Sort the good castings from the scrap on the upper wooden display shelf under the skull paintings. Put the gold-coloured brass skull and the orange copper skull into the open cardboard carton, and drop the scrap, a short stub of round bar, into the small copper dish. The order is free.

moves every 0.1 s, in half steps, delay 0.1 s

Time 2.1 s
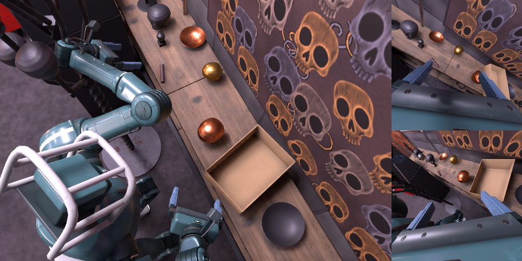C570 R501721283505565576594523475110e529736195 L445727399566565538565477427110e471690336

hold
L508502508500496500500
L521506521500492503489e517528492
L535514533500486506500e531560492
L545520542500480506500e547610504
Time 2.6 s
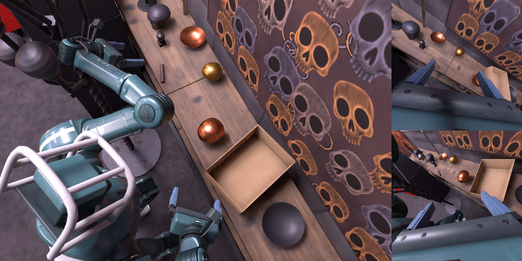C570 R501721283505565576594523475110e529736195 L450729403562566542569478431099e475697334

L550530549499476507491e548650517
L550546552500472508500e535674513
L548558551500468508489e516676501
L541570544500468508500e496670493
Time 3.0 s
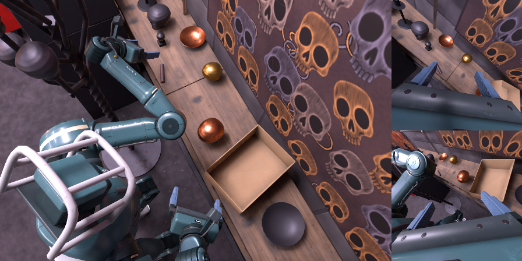C570 R501721283505565576594523475110e529736195 L461738414548570553584483448081e482732337

L530574535500470508500e480654489
L516548521501480504500e472616506
Le470580527
Le469564540
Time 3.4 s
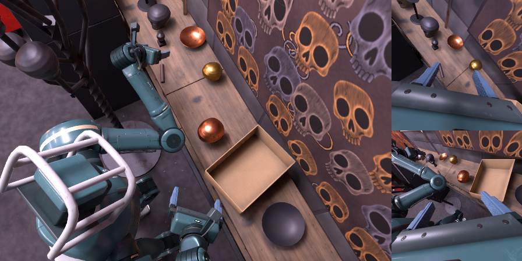C570 R501721283505565576594523475110e529736195 L465748419536571560591486461079e477758339

L500500500500500500500e465558544
L501504501500500500491e462554541
L501536507500488503500e465558504
L503576514499474507487e469566455
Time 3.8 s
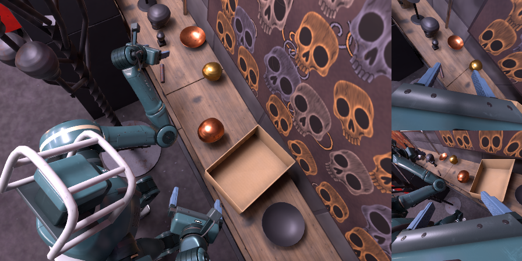C570 R501721283505564576594523475110e529736195 L465752419533572561593487465070e469771345

L504600513499470510500e467566431
L497604508499468510492e448574442
L490606504500468508500e425584462
L489602503500472508500e414582476
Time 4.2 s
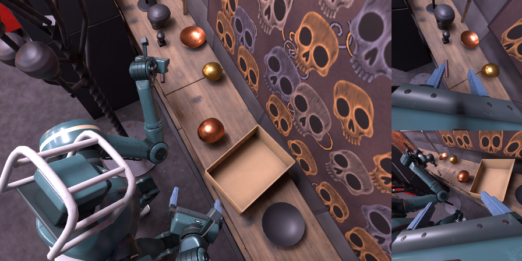C570 R501721283505565576594523475110e529736195 L465774421513574566599494488054e457787333

L493568501500482506500e428558496
L497526500e452532514
L500504500500500500491e466520525
L500522500499494501500e469518508
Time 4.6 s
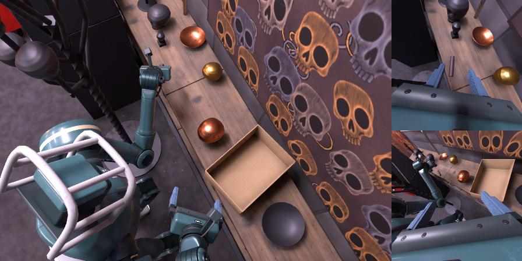C570 R501721283505564576594523475110e529736195 L464783422505574567600496496045e445796335

L494558500499484504500e465520484
L492566500500482506500e459524484
L494550500501486504500e466518494
L497528500e483508497
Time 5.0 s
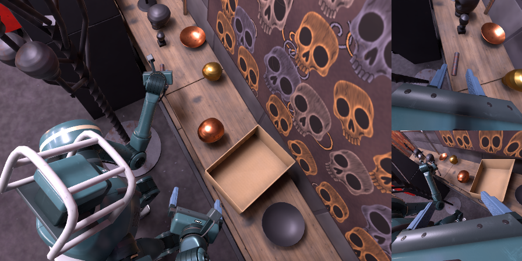C570 R501721284505565576594523475110e529736195 L463795422495574567600500507045e437801333

L499512499500498500500e494502497
hold
hold
L500512514
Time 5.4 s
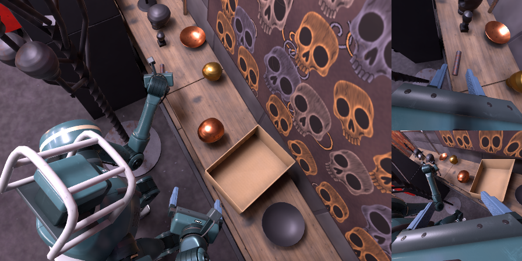C570 R501721283505564576594523475110e529736195 L463797421495574567600500508045e436801332

L500528528
L497544540
L497552545
L497552537
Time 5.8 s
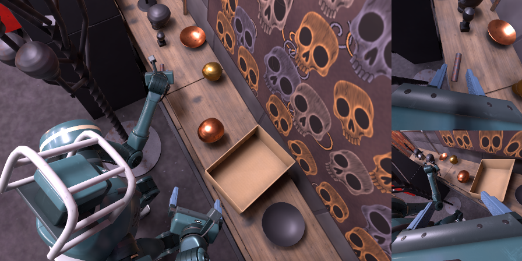C570 R501721283505564576594523475110e529736195 L462806429494574567600500508045e434802335

L499544524
L499534516500500500500
L499526510
L499514504
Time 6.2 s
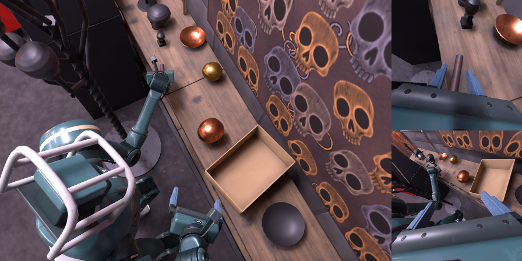C570 R501721283505565576594523475110e529736195 L462814434494574567600500508045e433802336

hold
L500500500
L500500500500500500460
L500500500500500500460
L500500500500500500460
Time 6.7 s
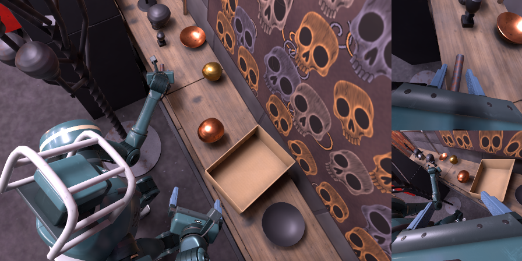C570 R501721283505565576594523475110e529736195 L462814434494574567600500508035e432803336

hold
hold
hold
hold
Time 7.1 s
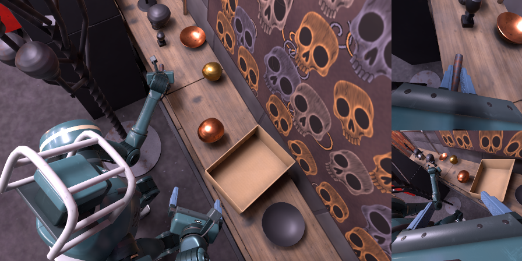C570 R501721283505564576594523475110e529736195 L462814434495574567600500508018e432803336

hold
L499484499e499500507
L497468500
L501452507500504500500
L510446518500510500500
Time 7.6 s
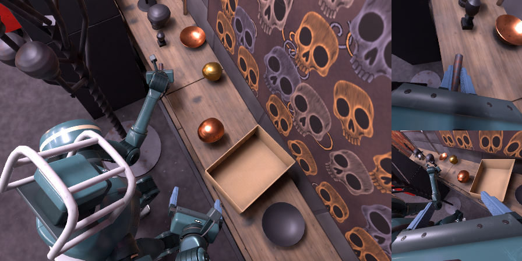C570 R501721284505565576594523475110e529736195 L462810434495574567600500508018e433802338

L530454544500514500500
L548472568500518500500
L557484579501518499500
L558490581501516499500e537456559
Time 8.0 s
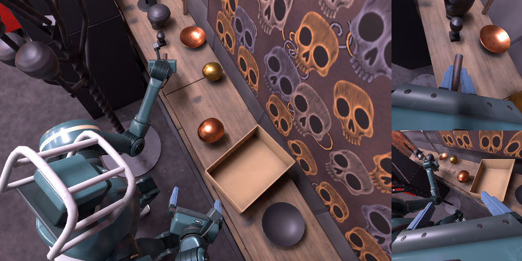C570 R501721284505564576594523475110e529736195 L470802445502575566600500496018e439796351

L559490579501516499500e551446551
L559490579501516499500e552440549
L559490579501514499500e550432552
L558490578500514500500e541424555
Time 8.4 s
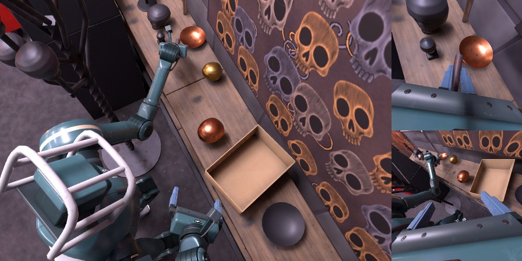C570 R501721284505564576594523475110e529736195 L482800463510575566599500485018e450783363

L555490569500514500500e528424557
L550492561501512499500e513432555
L535494544501510499500
L523494528501506499500
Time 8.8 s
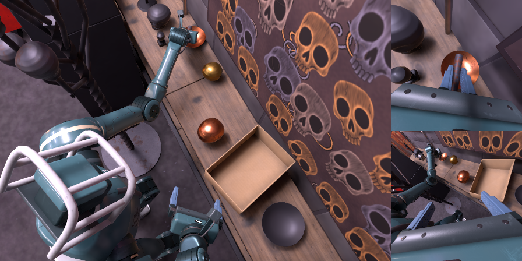C570 R501721284505564576594523475110e529736195 L494799477516575564597500476018e453768375

L511496514
hold
hold
hold
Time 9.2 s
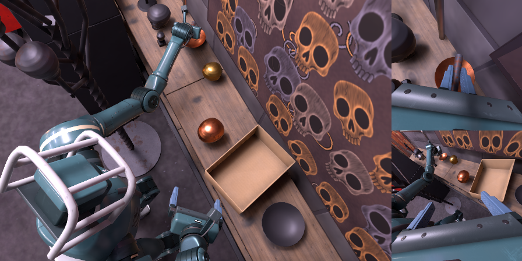C570 R501721284505565576594523475110e529736195 L496798480518574564597500474018e453765377

L504510501
L507524501
L504534501
L501536499
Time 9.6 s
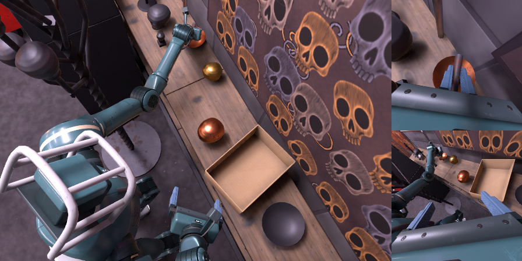C570 R501721284505565576594523475110e529736195 L497803480517574564597500474018e452765378

L500528500
L500520500
L500514500
L499512499
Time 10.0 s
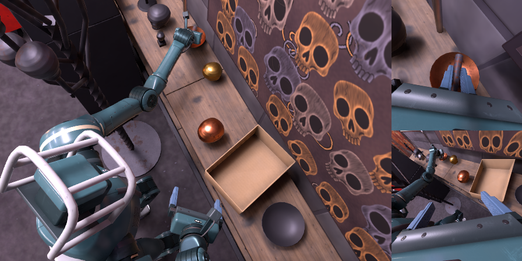C570 R501721284505565576594523475110e529736195 L497808480518574564597500474018e452766378

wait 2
L500500500
hold
L500502500500502500516
L500500500
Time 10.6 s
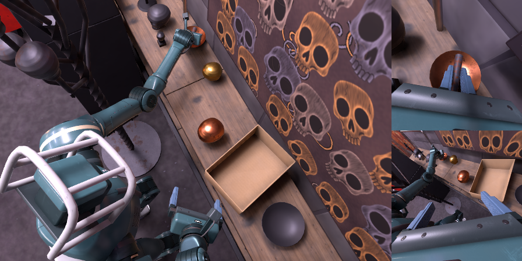C570 R501721283505565576594523475110e529736195 L497809480518574565597500474018e451767378

hold
hold
L501496499
L499482493
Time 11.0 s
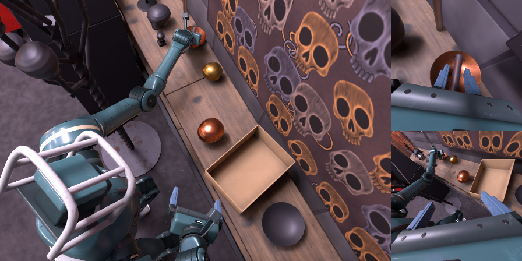C570 R501721283505565576594523475110e529736195 L496809480518574564596500473034e451767378

L497466486500500500506
L500450472500502500500
L500438458501506501518e533516450
L508444435501512501500
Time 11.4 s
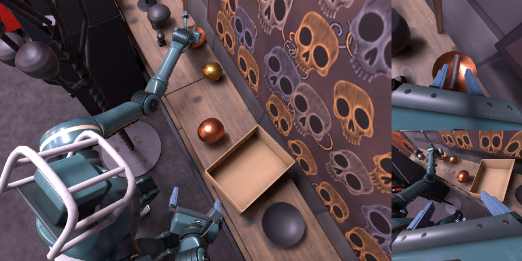C570 R501721284505565576594523475110e529736195 L496800475519574564596500472044e456770370

L518452417503516500540
L523462407501518499540
L525468404501516499540
L525480401503516500537
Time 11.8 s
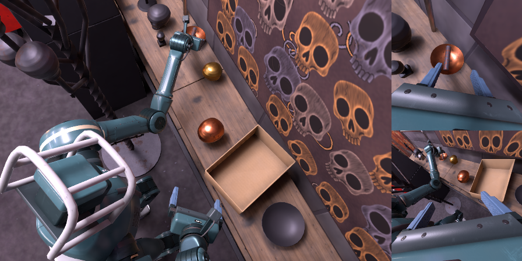C570 R501721284505565576594523475110e529736195 L500790457527573563592499461077e461777354

L527488400501516501500
L525498398500516500500e500528424
L527504400501518499500e490530425
L525508407503516500500e477536441
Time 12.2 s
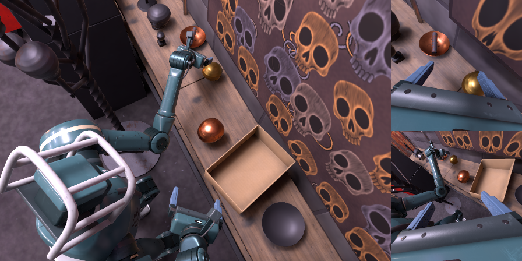C570 R501721283505565576594523475110e529736195 L505788435535572560587500450110e461783337

L523510418503514500500e466540460
L517510438500512500500e465536479
L511508460500508500500e472524494
L506506480e483514500
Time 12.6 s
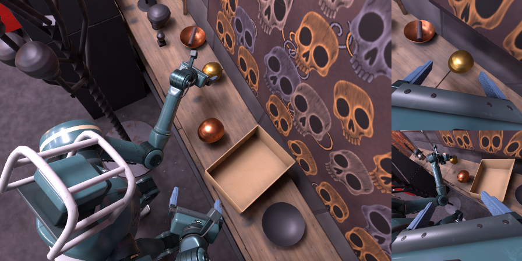C570 R501721283505565576594523475110e529736195 L509789419541571558581500442110e454790331

hold
hold
hold
L508510508500504500500
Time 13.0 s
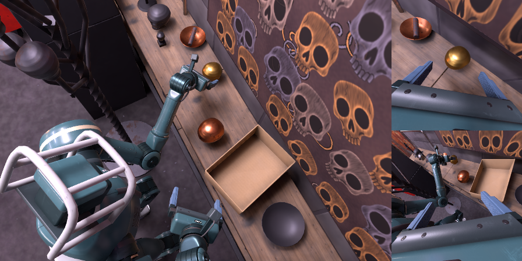C570 R501721283505565576594523475110e529736195 L509790418541571557581500441110e454791331

L517522517500506500500
L521534527500506500500
L525540531500506500500
L527542533
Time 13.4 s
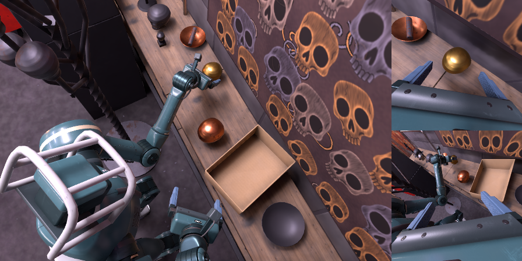C570 R501721283505564576594523475110e529736195 L514797423544571555578500438110e453791335

L524540533
L520534528
L516526521
L513520516
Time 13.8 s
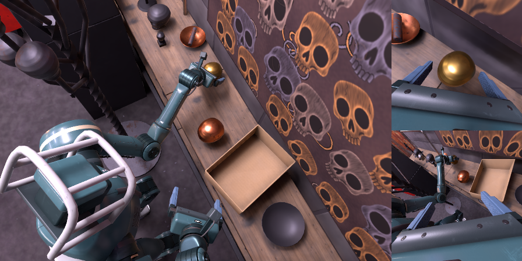C570 R501721283505564576594523475110e529736195 L519804429544571555578500437110e454790340

L510516513
L506510506
hold
L500500500
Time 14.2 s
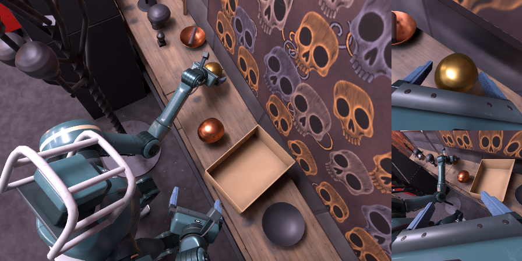C570 R501721283505564576594523475110e529736195 L520807430544571555578500437110e454789341

L500500500499500499460
L500500500500500500460
L500498500500500500460
L500500500500500500460
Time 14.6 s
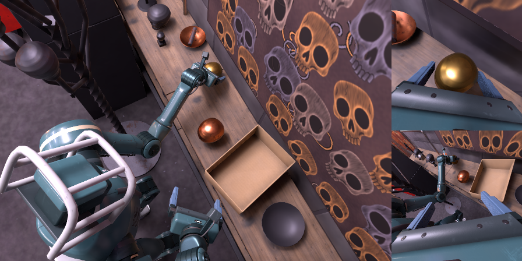C570 R501721283505564576594523475110e529736195 L520806430544571555578500437089e454789342

L500500500500500500468
hold
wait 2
L503486492
L507470482
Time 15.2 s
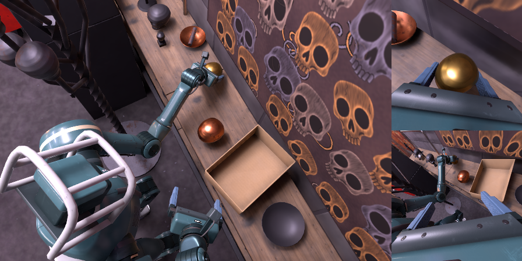C570 R501721284505565576594523475110e529736195 L520806430544571555578500437084e454789341

L517450469501502499500
L525434458503502497500
L534428438501504499500
L538430428501504499500
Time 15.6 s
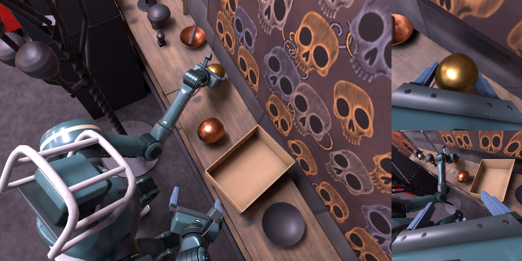C570 R501721284505565576594523475110e529736195 L524798422544572554577500436084e458786336

L542430424503504497500e513490476
L542436421501506499500e504496490
L541446419e503498494
L545450415501504499500e503496497
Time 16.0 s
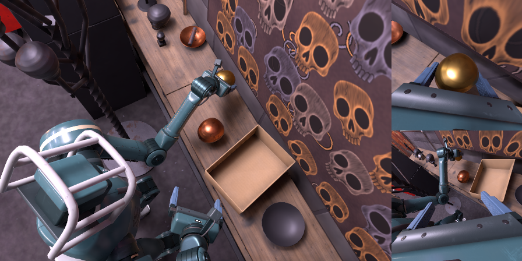C570 R501721284505565576594523475110e529736195 L533785405546572552575500434084e460785332

L545456412501506499500e506494497
L547460411501506499500e507492499
L545466409501506499500e511490492
L547470408e513486493
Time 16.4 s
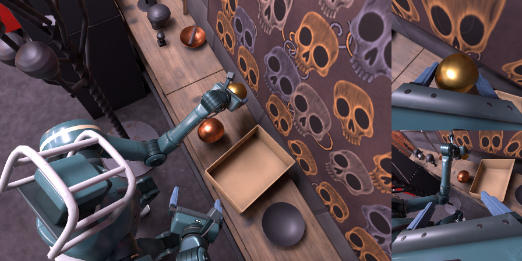C570 R501721284505565576594523475110e529736195 L543778386548571551572500431084e462783331

L548474407501504499500e516482490
L548476409501506499500e518480493
L547480408499506499500e520478489
L545484407499506499500e520474494
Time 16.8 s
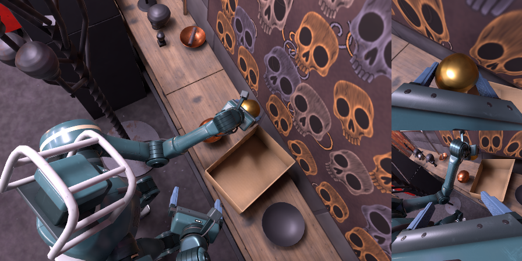C570 R501721284505565576594523475110e529736195 L553774366550571550570501429084e466779329

L545490407e520472500
L545496409501504499500e521470499
L542500415500506500500e521468499
L537500424e520464500
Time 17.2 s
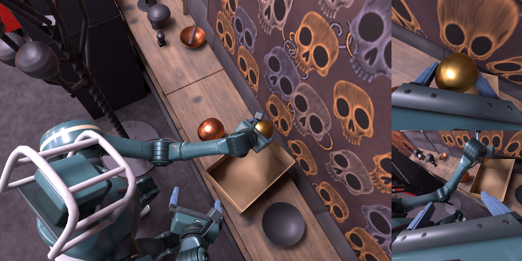C570 R501721284505565576594523475110e529736195 L563774347552571548568501426084e471772329

L527500445e514470500
L516498465500502497500e510482504
L506496483e503494506
Le501498504
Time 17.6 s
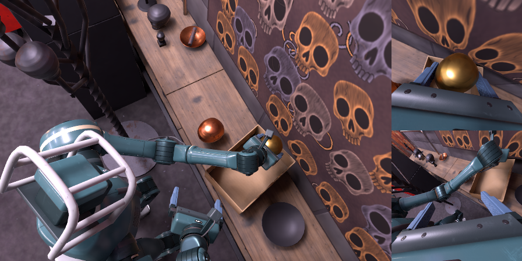C570 R501721284505565576594523475110e529736195 L568775336553571547566500425084e473767329

hold
hold
L499494499
hold
L499502499
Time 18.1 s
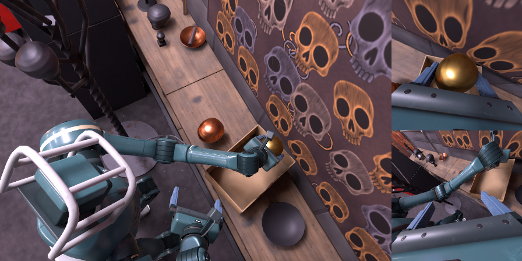C570 R501721284504565576594523475110e529736195 L569775336553571547566500425084e473767329

L499516499
L496536499
L496554499
L499566499
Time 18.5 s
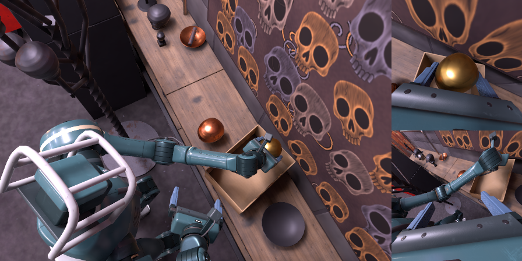C570 R501721284505565576594523475110e529736195 L568784336553571547566500425084e471771329

L499568499e484524501
L497564497e486520503
L497556497e489516500
L497542497
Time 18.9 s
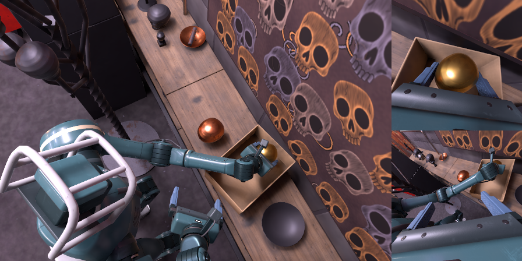C570 R501721284505565576594523475110e529736195 L569800336553571547566500425084e468776329

L499526499
L499514499
L497510497
L497506497
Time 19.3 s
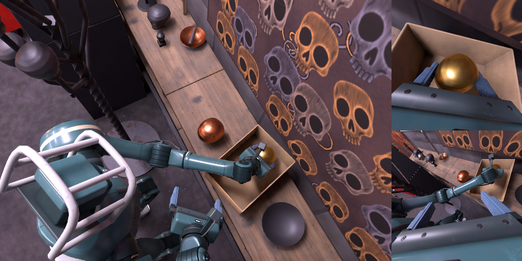C570 R501721284505565576594523475110e529736195 L569805336553571547566500425084e467777328

hold
hold
L500502500500500500513
L500500500
L497500500
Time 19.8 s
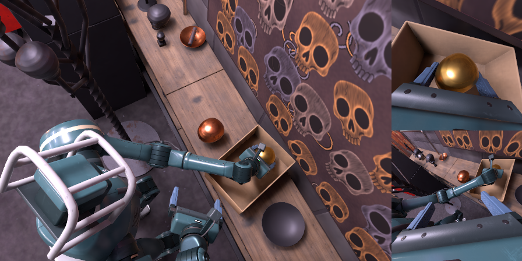C570 R501721283505564576594523475110e529736195 L569805336553570547566500425091e467777328

L497498500
L494486497
L489468492
L482450484e499502501
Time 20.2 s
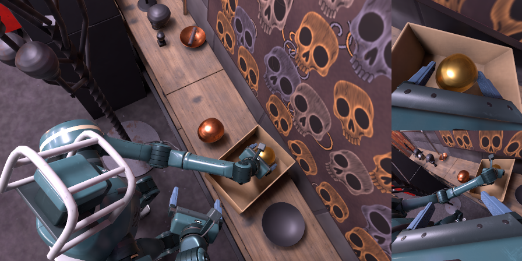C570 R501721283505565576594523475110e529736195 L568802335553570547566500425097e466778328

L477434483e500498503
L470428493e500500506
L463430508500498500500e499502510
L456446541501490501500e492510523
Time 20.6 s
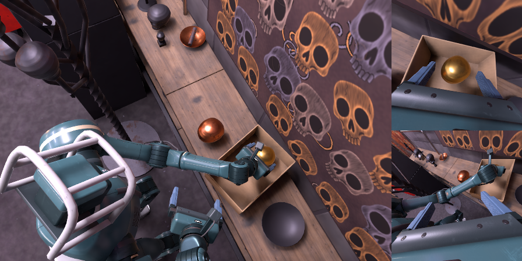C570 R501721283505564576594523475110e529736195 L562788333553570547566500425097e466778329

R500502503 L451462569503486500500
R500512514499504499500 L451478586504484499500e477524523
R500524528499508499500 L451484592504484499500e475524517
R501542544497514497500 L449488593503484500500e477524511
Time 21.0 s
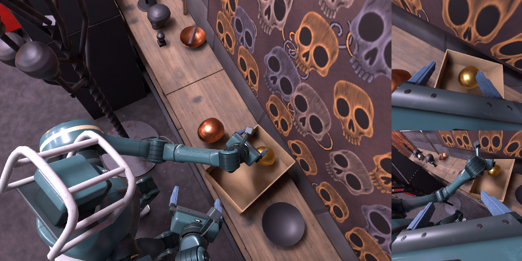C570 R501723286506565576594522473110e530736198 L552780348549569553573500432097e462783334

R501556558496518496500 L451488595503482500500e477520514
R501564569494522494500 L452488593503482497500e480516508
R500568574494524494500 L452486593503484497500e483514511
R501570575494524494500 L451486592504486499500e487512507
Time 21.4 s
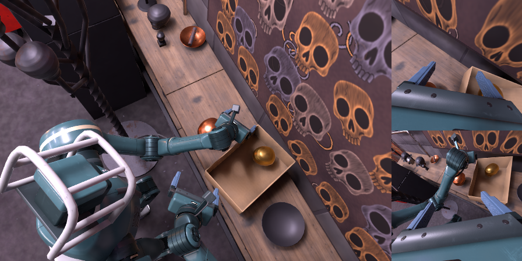C570 R502736299519567571589518459110e534737214 L541778368543568560581500441097e457787337

R503570574494524494500 L451486592504484499500
R503570574496524496500 L451486589504484499500e492506514
R501570575496524496500 L451486592503484500500e494502511
R501572572494524494500 L452486591503484500500e494500520
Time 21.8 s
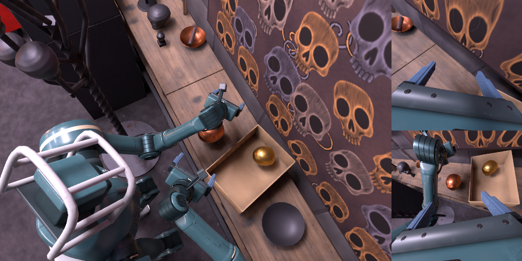C570 R502751316533569564581513443110e534742235 L530774389537566566587501451097e455788340

R501572572494522494500 L452484591504484499500e499498516
R501572575493522496500e477500582 L449486591504484499500e499496518
R501570575493524496500e476476583 L451486589503484497500e493494533
R503570574494524494500e469480582 L449486591503484497500e493492541
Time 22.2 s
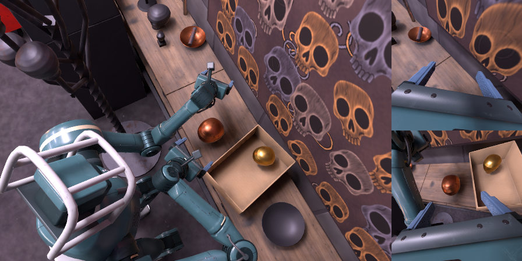C570 R503767332546571553571507429110e529742253 L520771409529564571592501461097e454787345

R501570572494524494500e462488581 L451486589504486499500e503490525
R503564565496522496500e459492575 L456486581504488499500e506488520
R501554558496518496500e459504564 L462490569501488499500e501488527
R501542544497514497500e465512547 L470492552501490499500
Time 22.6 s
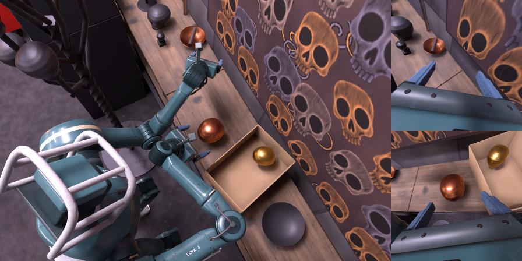C570 R504781347557571542558502418110e521741270 L510769428523562575596500471097e455785351

R500530528499510499500 L480494534503494500500
R500514514 L490496516
hold
hold
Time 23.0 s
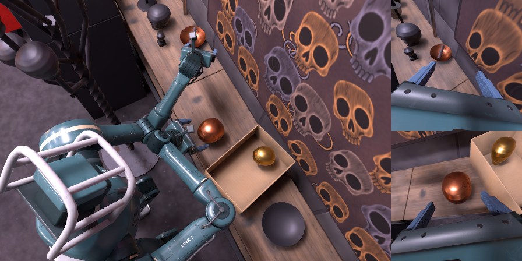C570 R504786352560571537553500415110e517742274 L506768434520561576597500475097e454784354

hold
hold
hold
L501500499
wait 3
R513508507500504500500
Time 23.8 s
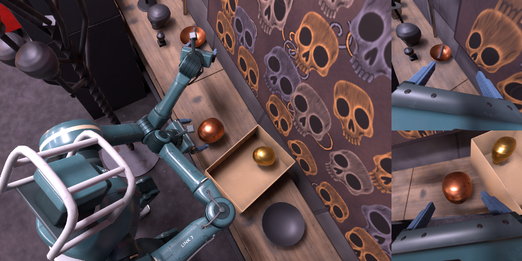C570 R504786352560571538553500415110e517742274 L506768434520561576597500475097e454784354

R525520514500506500500
R534530520500506500500
R540536523500508500500
R541540524
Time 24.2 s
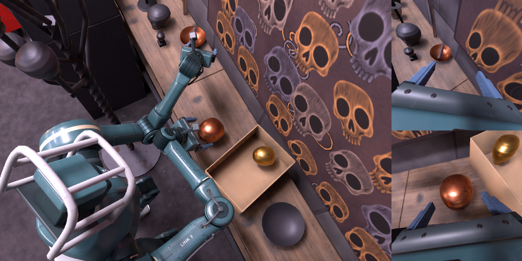C570 R511792356562571534548500412110e516745274 L506767434520561576597500475097e454784354

R537540523
R530534518
R524528513
R518522510
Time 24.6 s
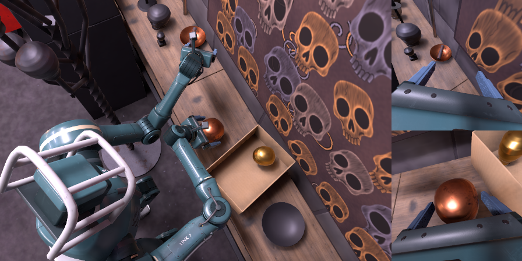C570 R518800360562571534547500412110e515748275 L506767434520561576597500475097e454784354

R514516508
R507508504
hold
hold
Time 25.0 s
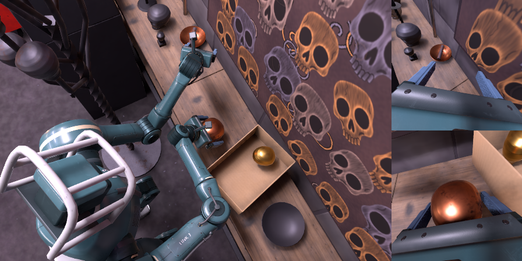C570 R520802361562571534548500412110e514749275 L506767434520561576597500475097e454784354

R500500500500500500461
hold
hold
hold
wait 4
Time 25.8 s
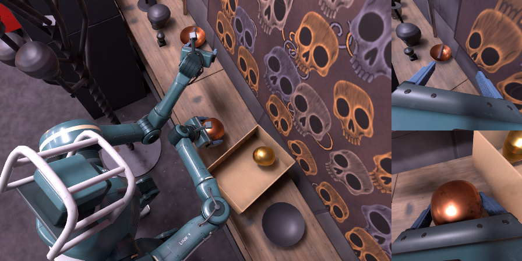C570 R520802361562571534548500412098e514749275 L506767434520561576597500475097e454784354

hold
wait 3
R499484499
R497464497500502500500
R499432496501506499500
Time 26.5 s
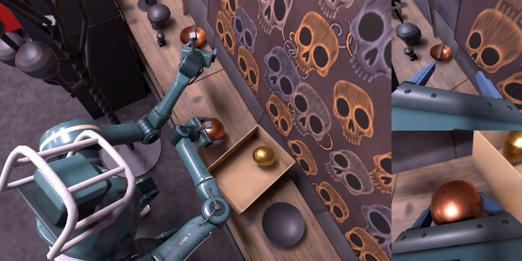C570 R520802361561572533547500412098e515748275 L506768434520561576597500475097e454784354

R499408490503510497500
R511396469500514497500 L499498499
R533402448500516497500
R551416435503516497500
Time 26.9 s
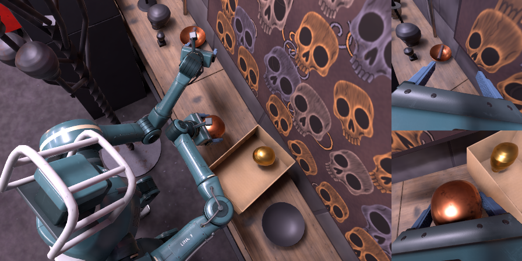C570 R521785356564572528540499408098e519740272 L506768434520561576597500475097e454784354

R559434426501516499500
R562446421501516499500
R565456418501516499500
R565466415500516497500
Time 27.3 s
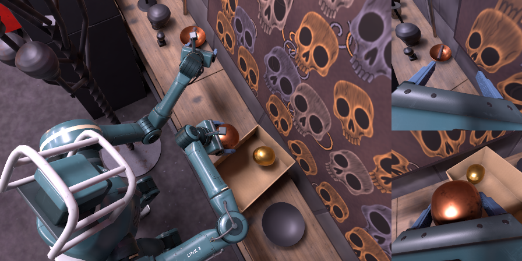C570 R534774339567572520529500404098e528735258 L506768434520561576597500475097e454784354

R565474415501516496500
R561482419500516497500e525488426
R555488428501516499500e518490436
R538490448501512499500e511498452
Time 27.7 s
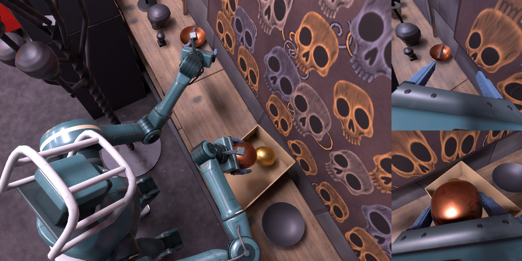C570 R548771321569571512518500402098e533734242 L506768434520561576597500475097e454785354

R523490466500506497500e506496472
R510490484e503492486
hold
hold
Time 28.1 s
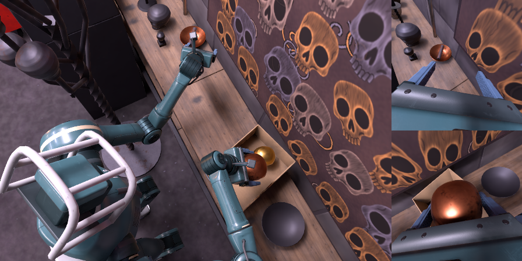C570 R553771315570571510514500401098e534734238 L506768434520561576597500475097e454784354

hold
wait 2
R494488500
hold
hold
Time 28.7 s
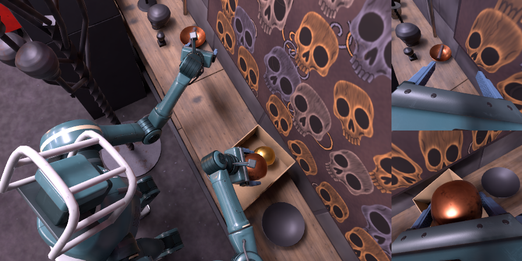C570 R553771315570571510514500401098e534734238 L506768434520561576597500475097e454784354

hold
R499506499
R503524500
R503546500
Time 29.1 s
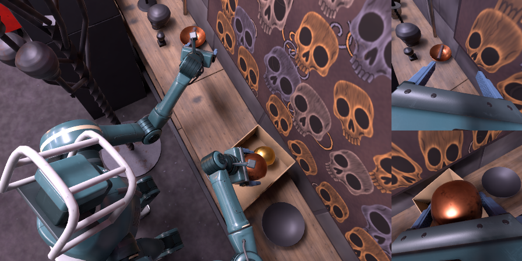C570 R553774315570571510514500401098e534735238 L506768434520561576597500475097e454784354

R501556501
R497564500
R497564500
R494560500
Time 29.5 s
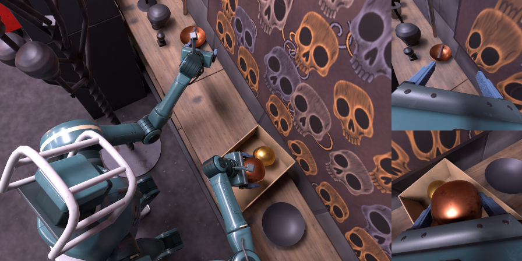C570 R554790315570571510514500401098e533743238 L506768434520561576597500475097e454784354

R494548497
R494530500
R496516499
R494508500
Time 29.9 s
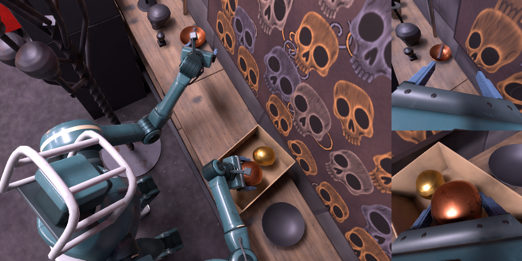C570 R554800315570571509514500401098e532748238 L506768434520561576597500475097e454784354

R496506499
hold
hold
hold
R499500499499500501513
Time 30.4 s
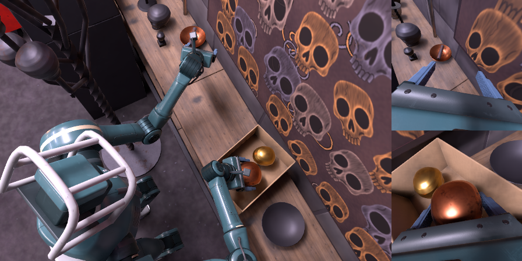C570 R554801315570570510514500401098e532749238 L506768434520561576597500475097e454784354

R499498499
R499496499
R497500497
R493486499e503484503
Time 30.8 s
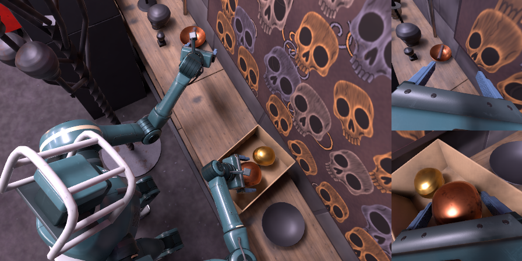C570 R554800315570571510514500401110e532749238 L506768434520561576597500475097e454784354

R486466497e504478501
R476446496e506476497
R470434493e506472500
R469424494e507450504
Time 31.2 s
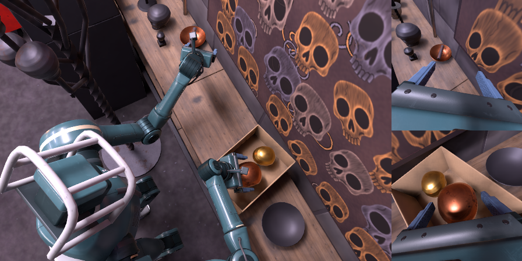C570 R549789314570571510514500401110e533743238 L506768434520561576597500475097e454784354

R467422493e506436508
R469422489e504424507
R472428489e501432501
R479444490e499454501
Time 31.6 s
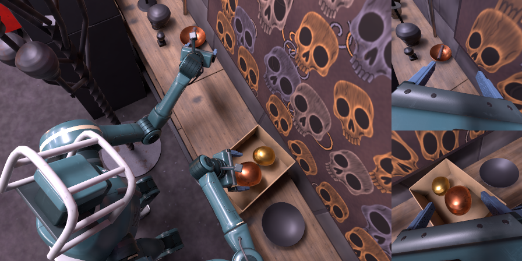C570 R542772313570571510514500401110e534729239 L506768434520561576597500475097e454784354

R487464493e499466499
R494484497e497478503
R499494499
hold
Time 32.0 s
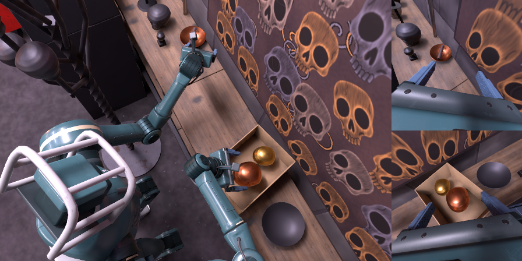C570 R540767312570571510514500401110e534724239 L506768434520561576597500475097e454784354

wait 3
R500502500
R501504501
hold
hold
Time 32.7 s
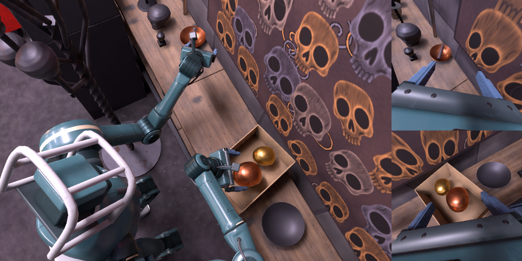C570 R540768312570571510514500401110e534724239 L506768434520561576597500475097e454784354

hold
hold
hold
hold
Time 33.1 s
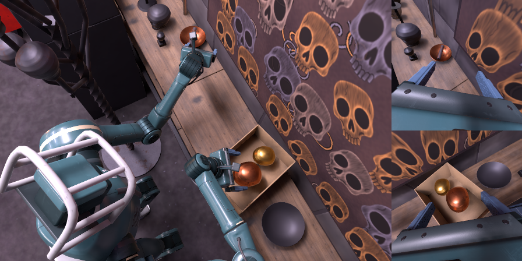C570 R540768312570571510514500401110e534724239 L506768434520561576597500475097e454784354

hold
hold
hold
hold
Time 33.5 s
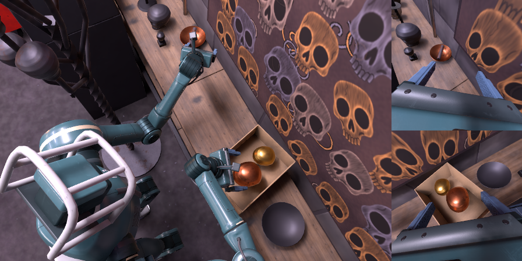C570 R540768312570571510514500401110e534724239 L506768434520561576597500475097e454784354

done
